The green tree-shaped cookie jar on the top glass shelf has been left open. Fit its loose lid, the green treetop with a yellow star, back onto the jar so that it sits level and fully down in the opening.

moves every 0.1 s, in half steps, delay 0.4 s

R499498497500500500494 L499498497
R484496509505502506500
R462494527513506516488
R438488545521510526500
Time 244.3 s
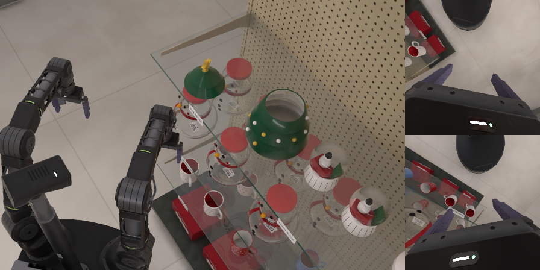C557 R480908486499600500402499519110e465824404 L389908534500600500402500519110e370833451

R419482559527512535483
R414476562530514542500
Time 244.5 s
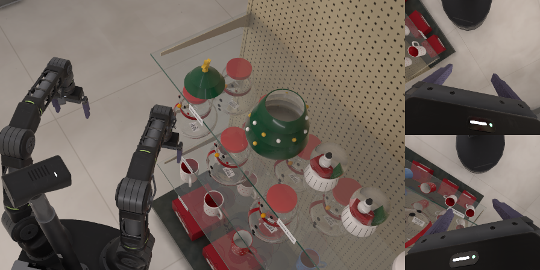C557 R479908487498600501402497520110e466824404 L389908533500600500402500519110e370833451

R418470560528516544494
R427464554527516545500
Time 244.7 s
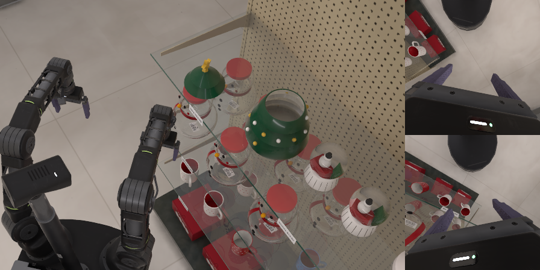C557 R473907492488599509404487523101e468824403 L389908533500600500402500519110e370833451

R436460548527516545494
R449456540525516546500
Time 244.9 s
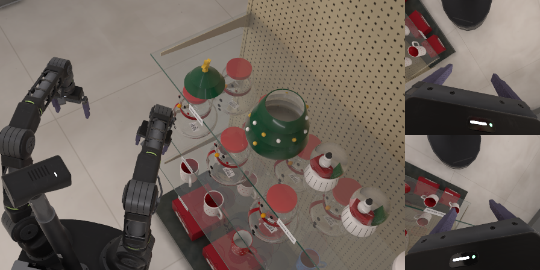C557 R463905499474594520408470526093e473824402 L389908533500600500402500519110e370833451

R459450532522518546494
R470446526521522548500e603540473
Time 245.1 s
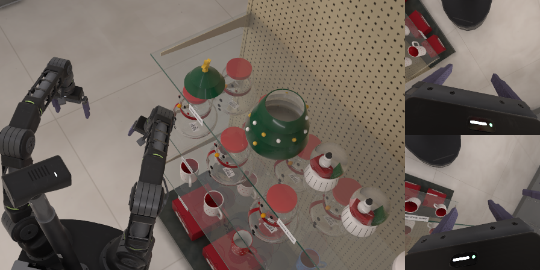C557 R455901505461587531416452527087e478825401 L389908533500600500402500519110e370833451

R483442518519524547494e596546469
R497436512515526546500
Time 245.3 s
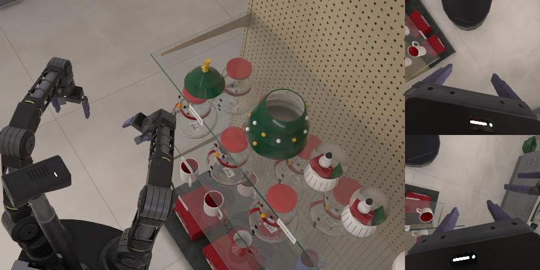C557 R449896510449576541427437527081e485827399 L389908533500600500402500519110e370833451

R505432506513526545500
R516430501511528544500
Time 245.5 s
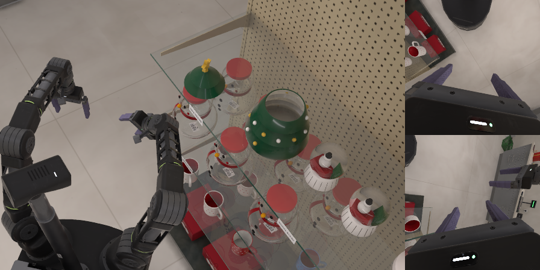C557 R446891513441562551442423527075e496831396 L389908533500600500402500519110e370833451

R523424499508528544500
R528420495506528545500
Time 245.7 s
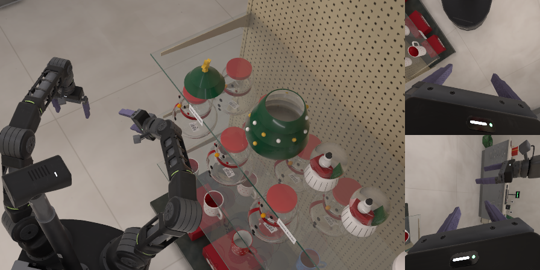C557 R445884515437549560459413528069e505836392 L389908533500600500402500519110e370833451

R534418492506530545500
R541416489507530543500
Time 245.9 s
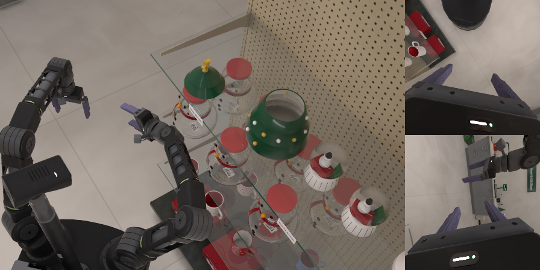C557 R447876515437535569477406527069e511841387 L389908533500600500402500519110e370833451

R545414487505530542500
R550412483504528544500
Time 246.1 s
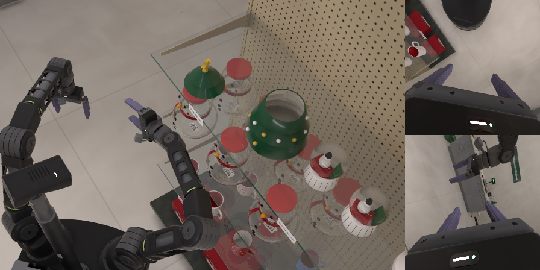C557 R450867515439523576497404527069e515845382 L389908533500600500402500519110e370833451

R554410481506528545500
R556408478506528545500
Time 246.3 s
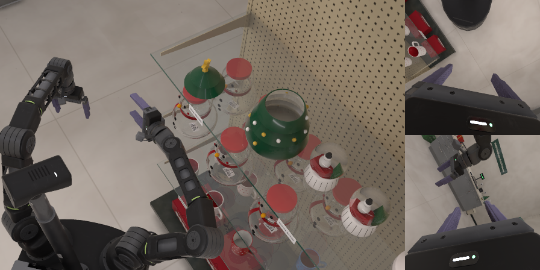C557 R455858514446512583516404524069e518850377 L389908533500600500402500519110e370833451

R557410476507528543500
R560412476508528544500
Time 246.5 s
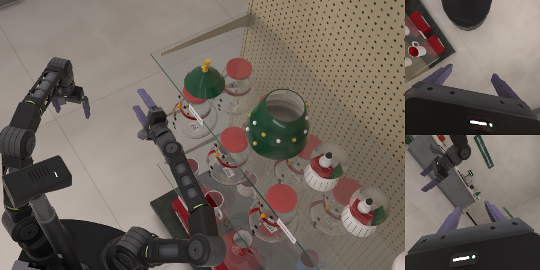C557 R461849513454502589534408520069e519852372 L389908533500600500402500519110e370833451

R562414472507528546500
R564416471507528546500
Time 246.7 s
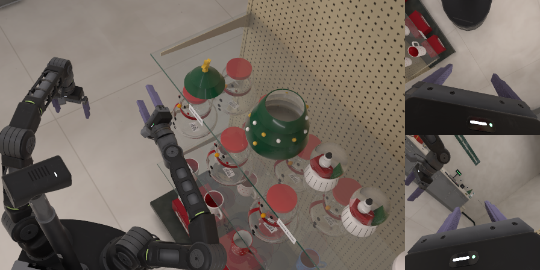C557 R467839510465494593552415514069e519855368 L389908533500600500402500519110e370833451

R564422471508528544500
R565428472507526543500
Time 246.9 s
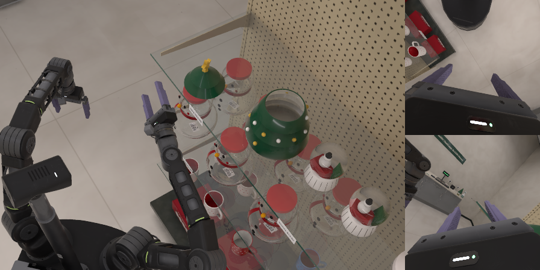C557 R474829508477486596566425505069e520857366 L389908533500600500402500519110e370833451

R566436475506526545500
R564450481505528547500
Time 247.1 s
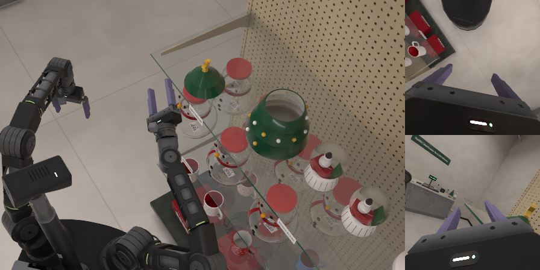C557 R482820505490481598579438496069e519858364 L389908533500600500402500519110e371833451

R561464486503528546500
R554476491501524542500
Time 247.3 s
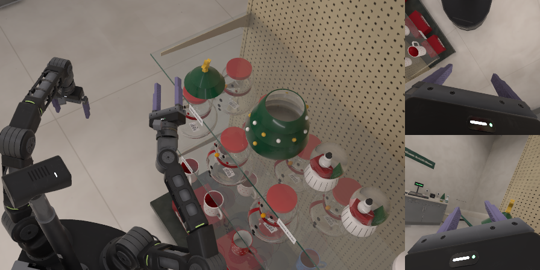C557 R489813502503478598587453487069e519857363 L389908533500600500402500519110e371833451

R547490495500522536500
R536500498498518528500
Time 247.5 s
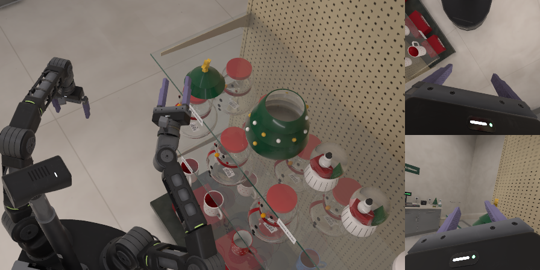C557 R497807500517478596592469477069e517855364 L389908533500600500402500519110e371833451

R524504500498512521500
R514502497499508512500
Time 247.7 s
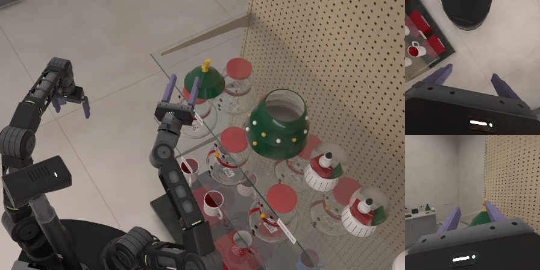C557 R503804499529482594594485468069e516852366 L389908533500600500402500519110e370833451

R504500498
hold
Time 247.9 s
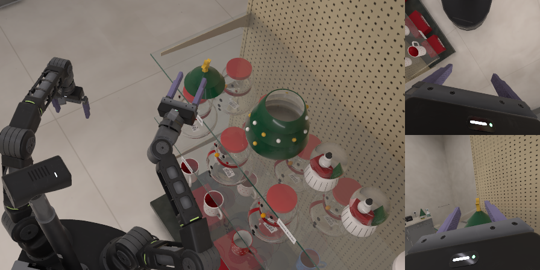C557 R507805499537487592592495462069e514849367 L389908533500600500402500519110e370833451

R497498498500500500500
hold
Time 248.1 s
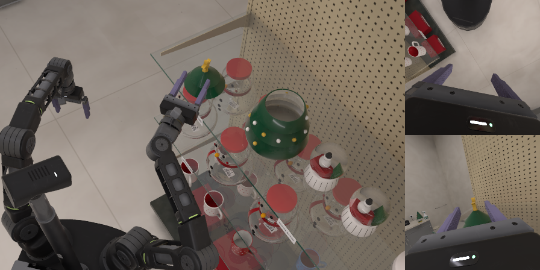C557 R509805499541489591591500459069e513848368 L389908533500600500402500519110e370833451

hold
hold
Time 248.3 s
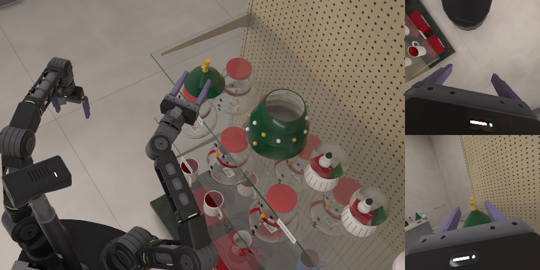C557 R509805499541489591591500459069e513848368 L389908533500600500402500519110e370833451

R498496496
R497496493
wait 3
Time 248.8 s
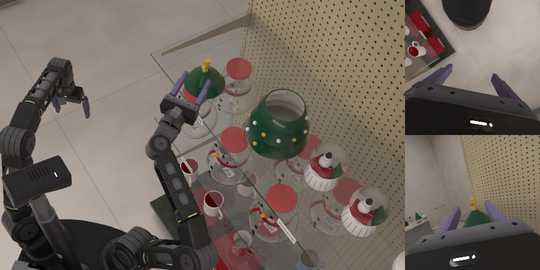C557 R509805500541489591591500459069e513848368 L389908533500600500402500519110e370833451

R506498516500500500471
R515498535
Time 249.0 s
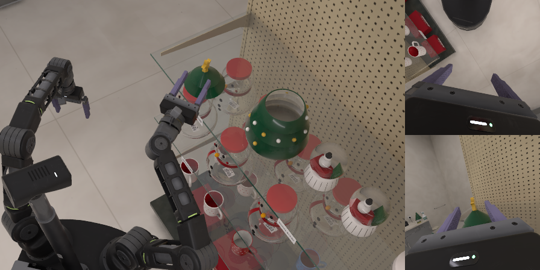C557 R509805499541489591591500459069e513848368 L389908533500600500402500519110e370833451

R521500548
R523500552e489480531
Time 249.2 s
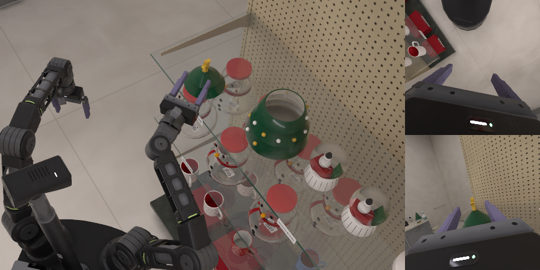C557 R509805499541489591591500459069e513848368 L389908533500600500402500519110e370833451

R520500545e491482528
R517500536500500500460e490484522
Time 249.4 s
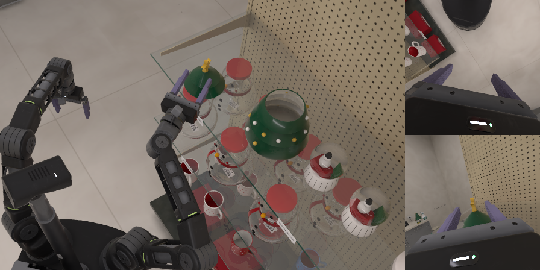C557 R511805503541490591591500459065e512846370 L389908533500600500402500519110e370833451

R510500524500500500461
R505498513
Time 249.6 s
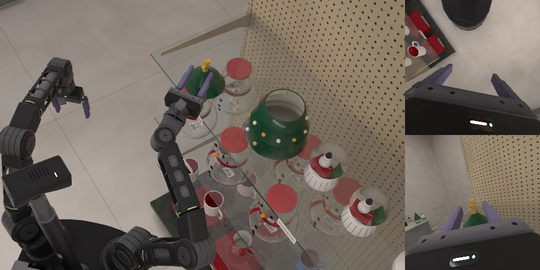C557 R513805508541490591591500459052e511845371 L389908533500600500402500519110e370833451

R501498506
hold
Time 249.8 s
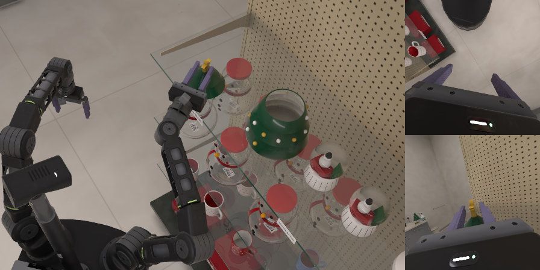C557 R516805514541490591591500459031e509842376 L389908534500600500402500519110e370833451

hold
hold
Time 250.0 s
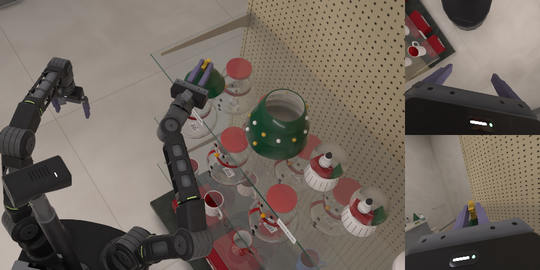C557 R517805516541490591591500459014e508841377 L389908533500600500402500519110e370833451

R497478493501502498500
R498454489501504498500
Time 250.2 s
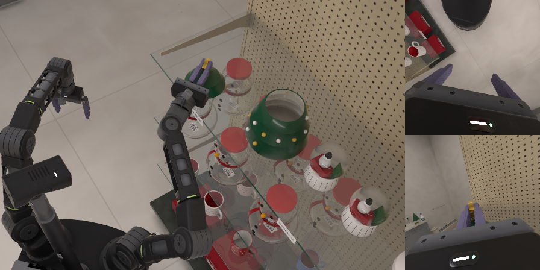C557 R517805516541490591591500459012e508840377 L389908533500600500402500519110e370833451

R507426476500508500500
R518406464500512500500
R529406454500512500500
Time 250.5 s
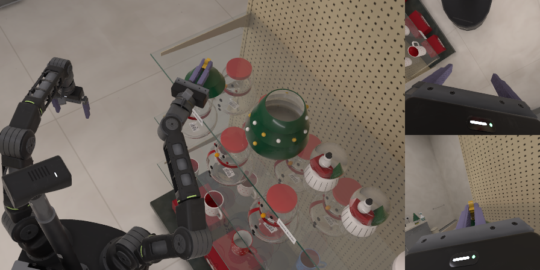C557 R517805516541490591591500458012e508840377 L389908533500600500402500519110e370833451

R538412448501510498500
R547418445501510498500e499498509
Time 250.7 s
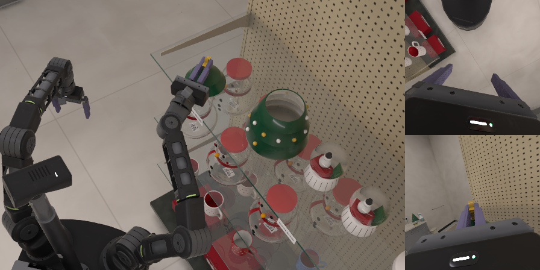C557 R517799515543490590590500457013e506839378 L389908534500600500402500519110e370833451

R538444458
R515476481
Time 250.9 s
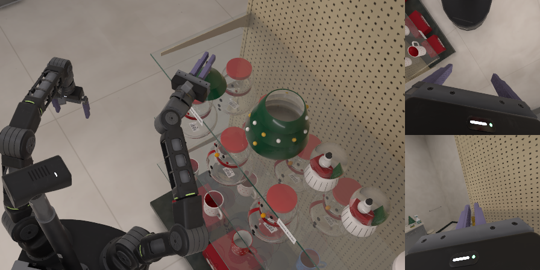C557 R520788510547490588588500453010e504837380 L389908533500600500402500519110e370833451

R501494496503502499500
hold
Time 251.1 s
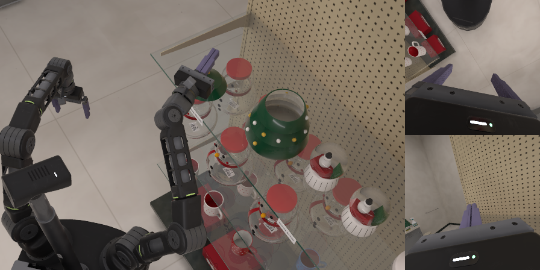C557 R525779505550490586586499449000e504837381 L389908533500600500402500519110e370833451

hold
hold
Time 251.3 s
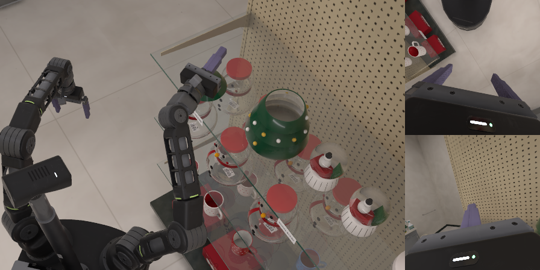C557 R529774501552490585586500448000e504837381 L389908533500600500402500519110e370833451

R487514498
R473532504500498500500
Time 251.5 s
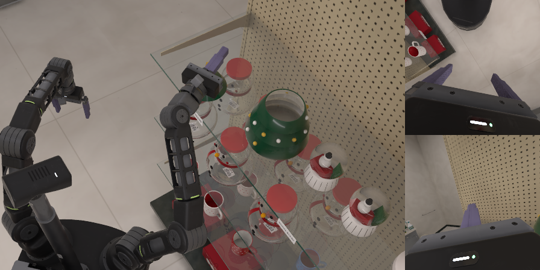C557 R528774501552489585585500448000e504837381 L389908533500600500402500519110e370833451

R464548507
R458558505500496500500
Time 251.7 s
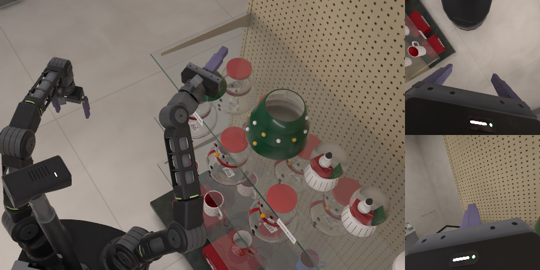C557 R528774501552489585585500448000e504837381 L389908533500600500402500519110e370833451

R455562506
R457560507500496500540
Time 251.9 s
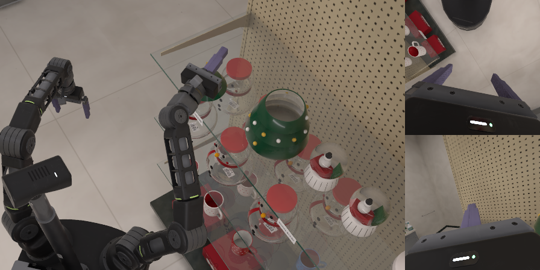C557 R527777501552489585585500448000e505838379 L389908533500600500402500519110e370833451

R464548507500496500540
R473534504499498502540
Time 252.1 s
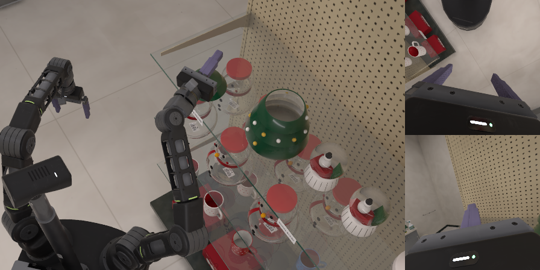C557 R523783503551489585586500448000e506839377 L389908533500600500402500519110e370833451

R486518500499500502540
R494504498500500500540
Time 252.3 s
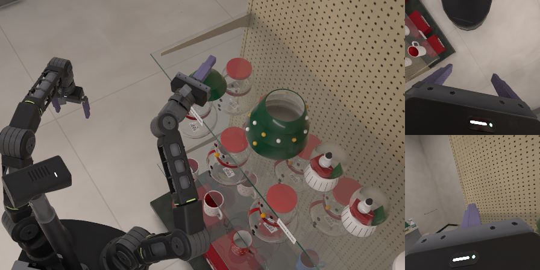C557 R519788503550489586586500449000e507840376 L389908533500600500402500519110e370833451

R497498498500500500538
hold
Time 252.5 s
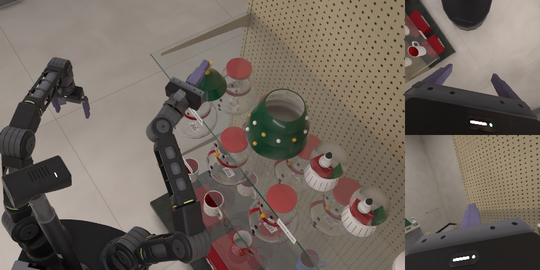C557 R514795504549489587587500451000e507841375 L389908533500600500402500519110e370833451

hold
hold
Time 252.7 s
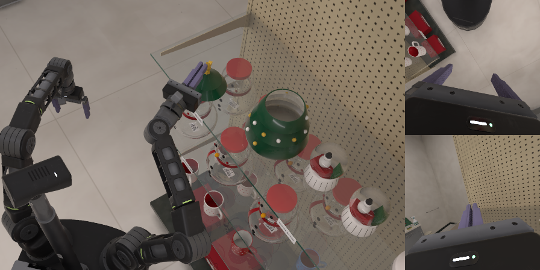C557 R513796504549489586587500451014e507841375 L389908533500600500402500519110e370833451

R499498497
hold
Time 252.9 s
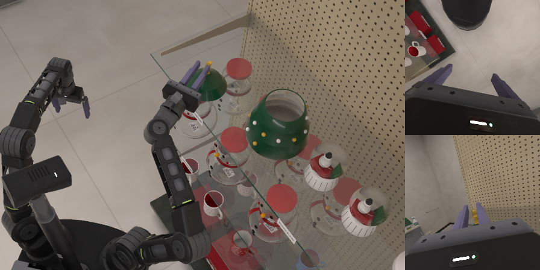C557 R513796505549489586587500451032e507840375 L389908533500600500402500519110e370833451

hold
hold
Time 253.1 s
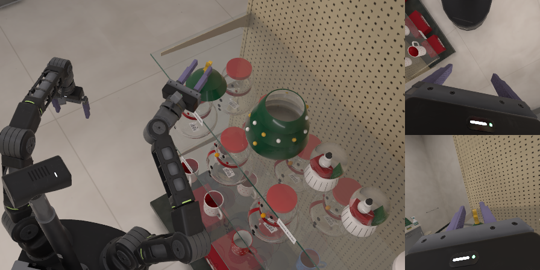C557 R513796505549489586587500451048e507840375 L389908533500600500402500519110e370833451

R503508507498498499490
R510518517
R515526525e502500508
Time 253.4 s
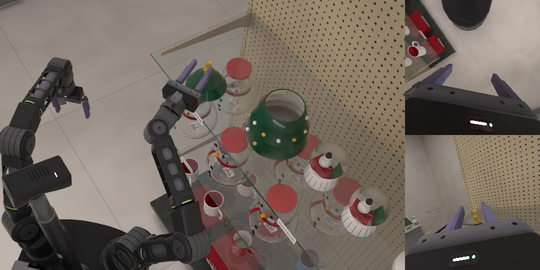C557 R513796505549489586587500451048e507840375 L389908533500600500402500519110e370833451

R515530527e503498509
R513526523
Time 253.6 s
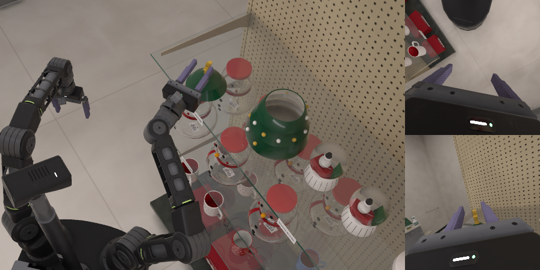C557 R514797505548490587587500451048e507841375 L389908533500600500402500519110e370833451

R509518516
R505514511
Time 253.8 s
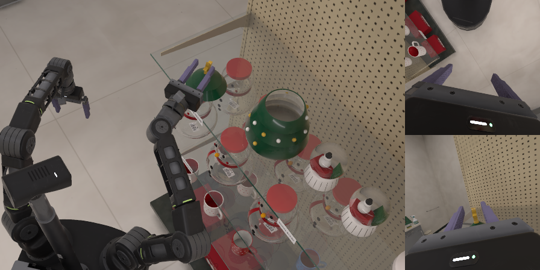C557 R516800508548490587587500451048e507840376 L389908533500600500402500519110e370833451

R503508507
R501504503500500500460
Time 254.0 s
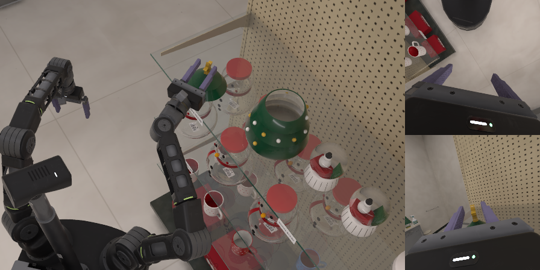C557 R517803511548490587587500451048e507840377 L389908534500600500402500519110e370833451

R500500500500500500463
hold
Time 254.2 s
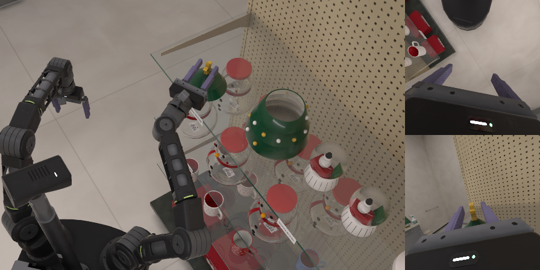C557 R518805513548490587587500451042e507840377 L389908533500600500402500519110e370833451

hold
R498498496
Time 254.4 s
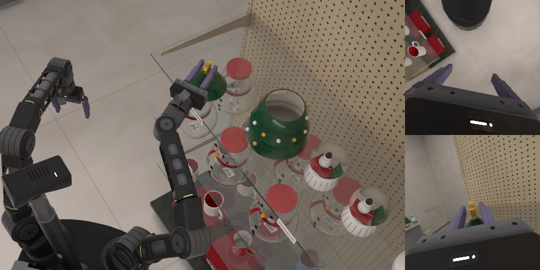C557 R519806514548490587587500451029e507839377 L389908533500600500402500519110e370833451

hold
R498494496
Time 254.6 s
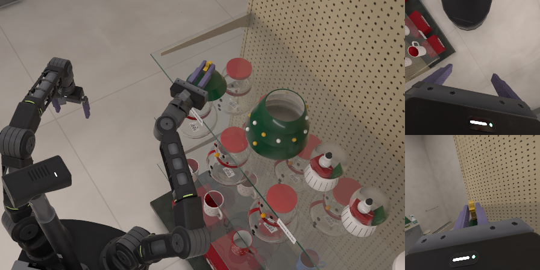C557 R519806514548490587587500452015e507839377 L389908533500600500402500519110e370833451

R497478493501502498500
R499454487501504498500
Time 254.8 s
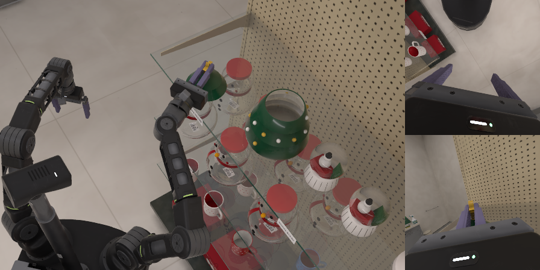C557 R519806514548490587587500451012e507839377 L389908533500600500402500519110e370833451

R506428477500506500500
R514408466500508500500
R525404456503508499500
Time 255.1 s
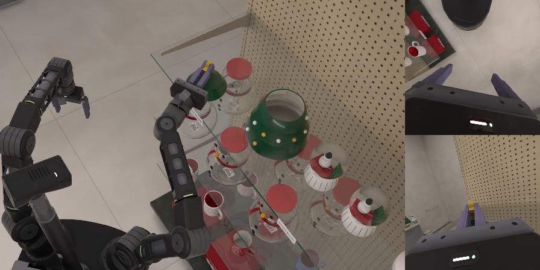C557 R519804513549490587587500451012e506839377 L389908533500600500402500519110e370833451

R534408453503508499500
R545414448501508498500
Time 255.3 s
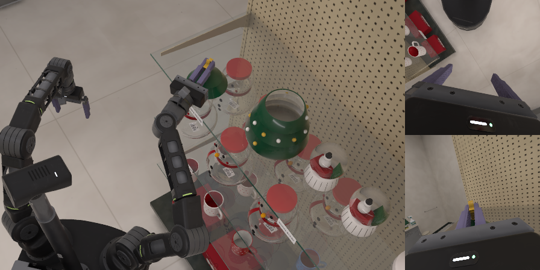C557 R519797511551490586586500449012e505838378 L389908533500600500402500519110e370833451

R550420444501508498500e500500510
R555428441503508499500
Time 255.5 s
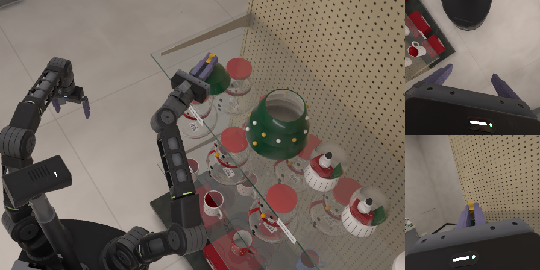C557 R522786507553490584584500446012e504837379 L389908533500600500402500519110e370833451

R559434441503508499500
R566442438501508498500
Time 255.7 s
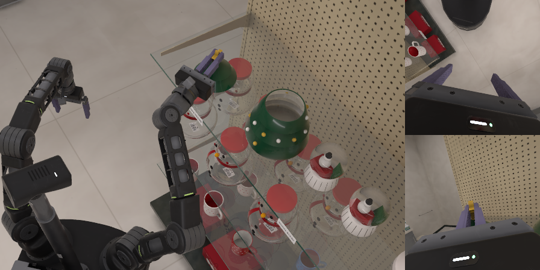C557 R527777502556490582583499444012e503836380 L389908533500600500402500519110e370833451

R570450436501506498500
R575460435503506499500
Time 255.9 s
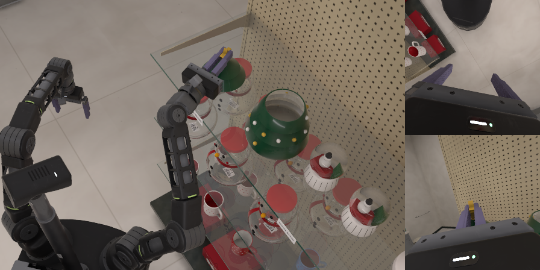C557 R532771497557490581582499442012e503836381 L389908533500600500402500519110e370833451

R580470436503508499500
R582484437500508500500
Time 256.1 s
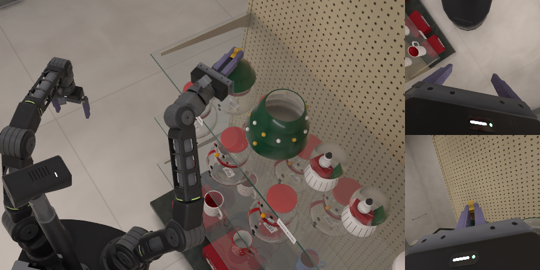C557 R541763489560490579580499439012e502836382 L389908533500600500402500519110e370833451

R579496440500508500500
R571506449
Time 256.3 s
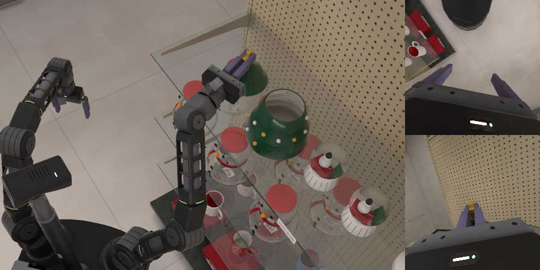C557 R550759482562490578578500438012e503836382 L389908533500600500402500519110e370833451

R559514460501506498500
R541514472
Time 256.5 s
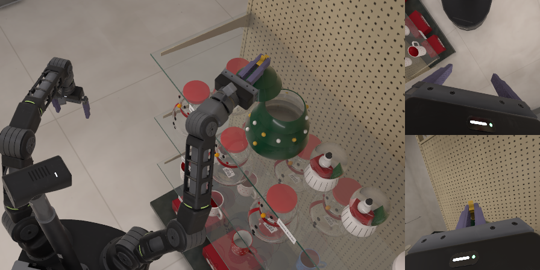C557 R557757477564490576577500436012e503836382 L389908533500600500402500519110e370833451

R524510482
R510504490
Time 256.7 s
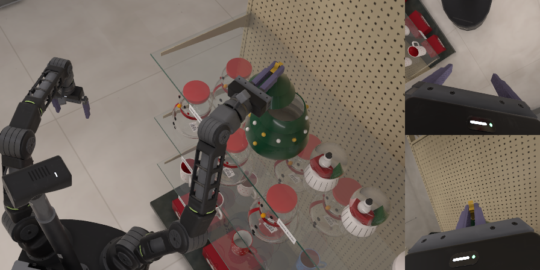C557 R568758470566490575575500434012e506838380 L389908533500600500402500519110e370833451

R499500494500502500500
hold
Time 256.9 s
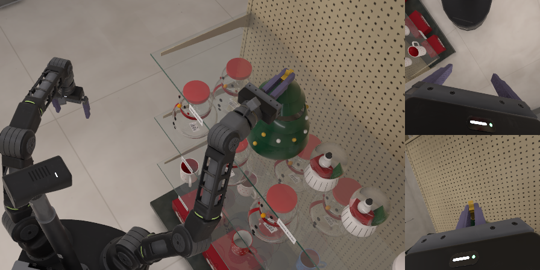C557 R573760467567489573574499432012e508840378 L389908533500600500402500519110e370833451

hold
hold
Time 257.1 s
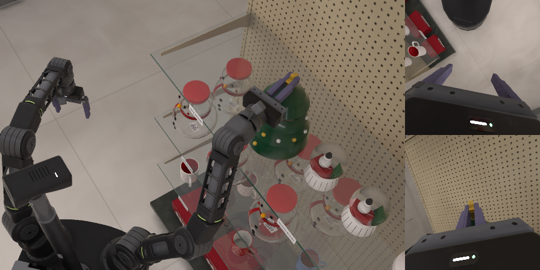C557 R575761466567489573574499432012e508841377 L389908533500600500402500519110e370833451

hold
R495496497
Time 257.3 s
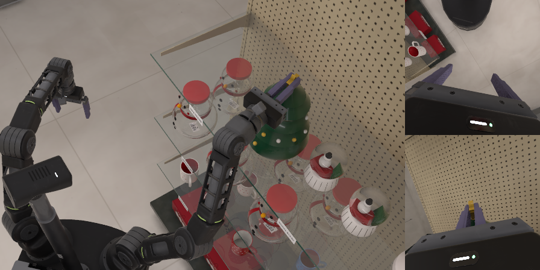C557 R575761466568490573573499432012e508841377 L389908533500600500402500519110e370833451

hold
R495496497
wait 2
R498504499
R499512502
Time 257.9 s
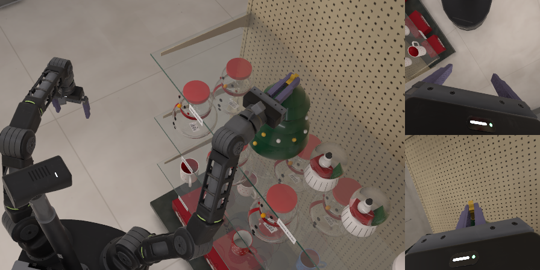C557 R575761466568490573573500432012e508841377 L389908533500600500402500519110e370833451

R498512499
R497508498
R497508498
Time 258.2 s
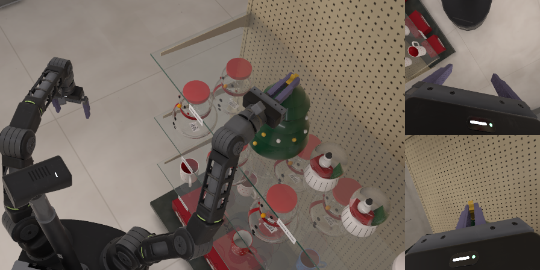C557 R575762466568490573573499432012e508841377 L389908533500600500402500519110e370833451

R497508498e511510495
R495504497
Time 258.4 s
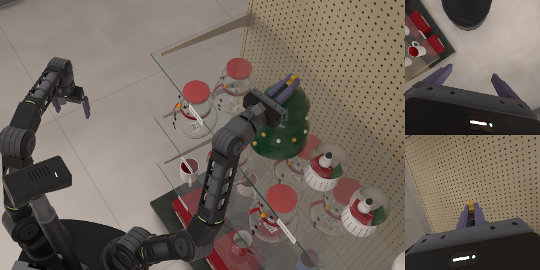C557 R575764466568489573573500432012e509842375 L389908533500600500402500519110e370833451

R495502497
hold
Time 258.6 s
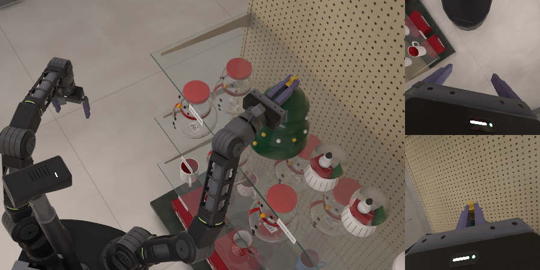C557 R575765466568490573573500432012e510843375 L389908533500600500402500519110e370833451

hold
R497498498500498500510
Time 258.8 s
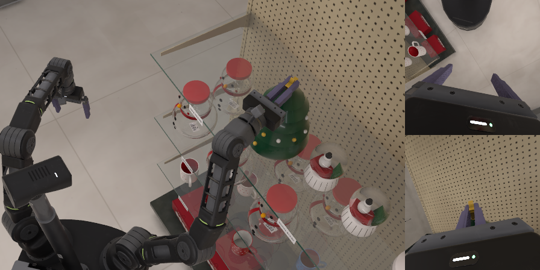C557 R575766466568490573573499432012e511844374 L389908533500600500402500519110e370833451

R497498498500498500509
hold
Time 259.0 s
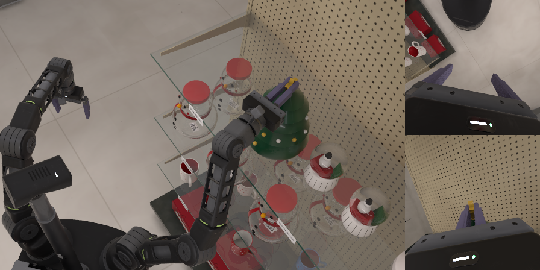C557 R575766466568490573573500432012e511844374 L389908533500600500402500519110e370833451

hold
hold
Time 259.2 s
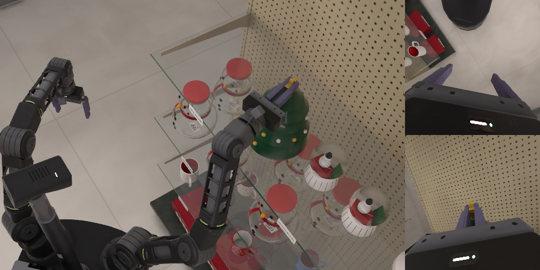C557 R575766466567490573573500432012e511844374 L389908533500600500402500519110e370833451

hold
R496498495500500500540
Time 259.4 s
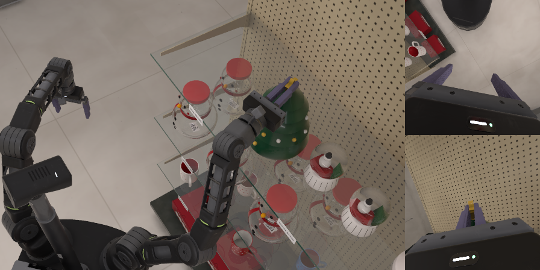C557 R575766466567490573574500432019e511844374 L389908533500600500402500519110e370833451

R491498489500500500540
R482498480500500500540
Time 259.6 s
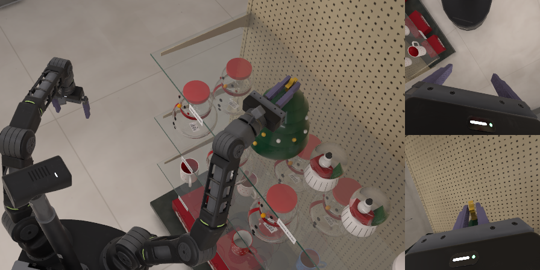C557 R575766466567490573574500432021e511844374 L389908533500600500402500519110e370833451

R468500466500500500540
R455502452500502500540
R443502437500502500540
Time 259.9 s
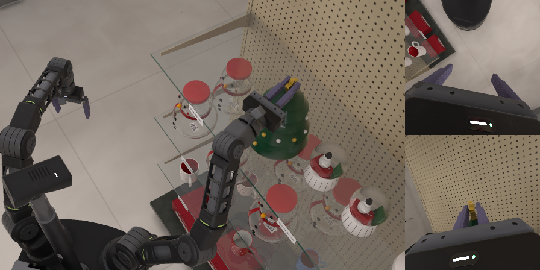C557 R574766465567490573574500432021e511844373 L389908533500600500402500519110e370833451

R435502432500500500533
R442502439
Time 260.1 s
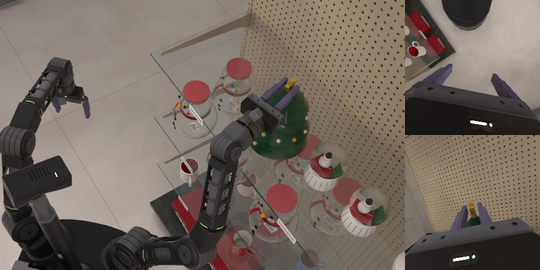C557 R571767462567490573574500432038e511845371 L389908533500600500402500519110e371833451

R457500454
R475500476
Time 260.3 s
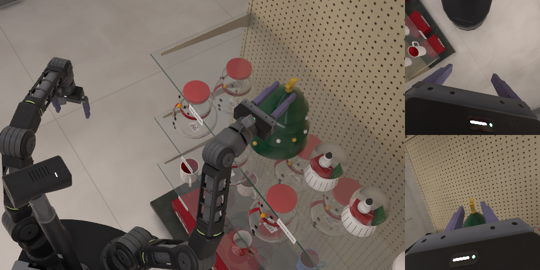C557 R565767456568490573573500432056e511847366 L389908533500600500402500519110e370833451

hold
hold
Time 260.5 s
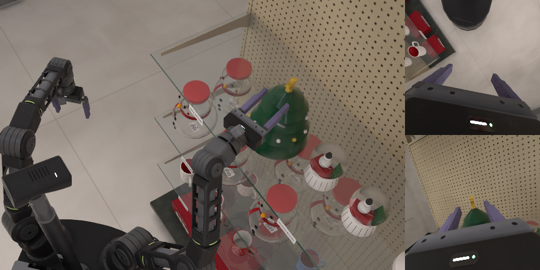C557 R559768449568489573573500432074e511850361 L389908533500600500402500519110e371833451

R498498499
hold
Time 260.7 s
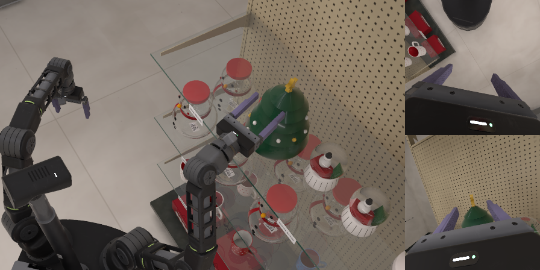C557 R556768446568489573573500432080e510850360 L389908533500600500402500519110e371833451

hold
hold
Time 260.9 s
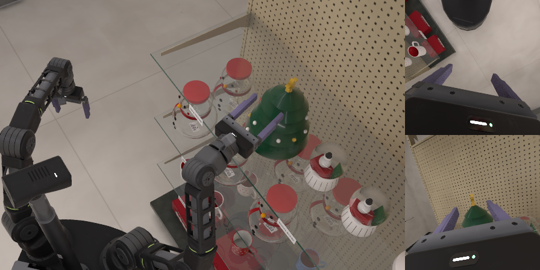C557 R556768446568490573573500432080e510850360 L389908533500600500402500519110e370833451

hold
hold
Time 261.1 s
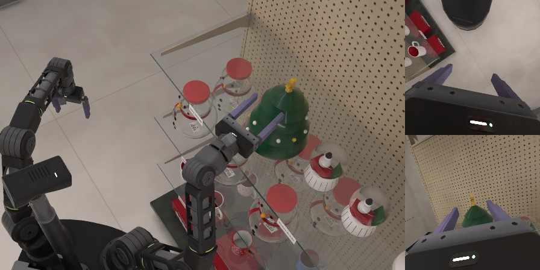C557 R556768446568490573573500432080e510850360 L389908533500600500402500519110e370833451

hold
hold
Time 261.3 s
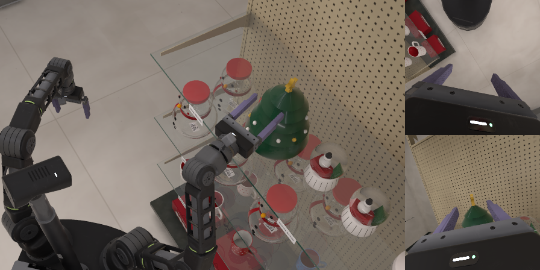C557 R556768446568490573573500432080e510850360 L389908533500600500402500519110e370833451

hold
hold
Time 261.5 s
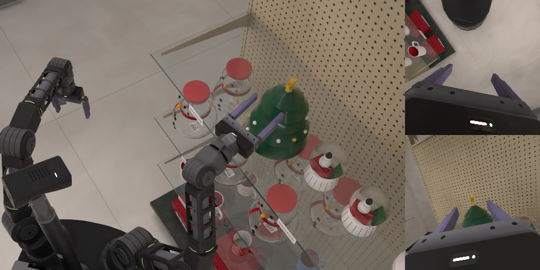C557 R556768446568490573573500432080e510850360 L389908533500600500402500519110e370833451

hold
hold
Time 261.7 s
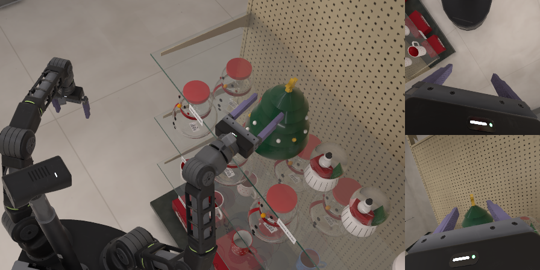C557 R556768446568490573573500432080e510850360 L389908533500600500402500519110e370833451

done
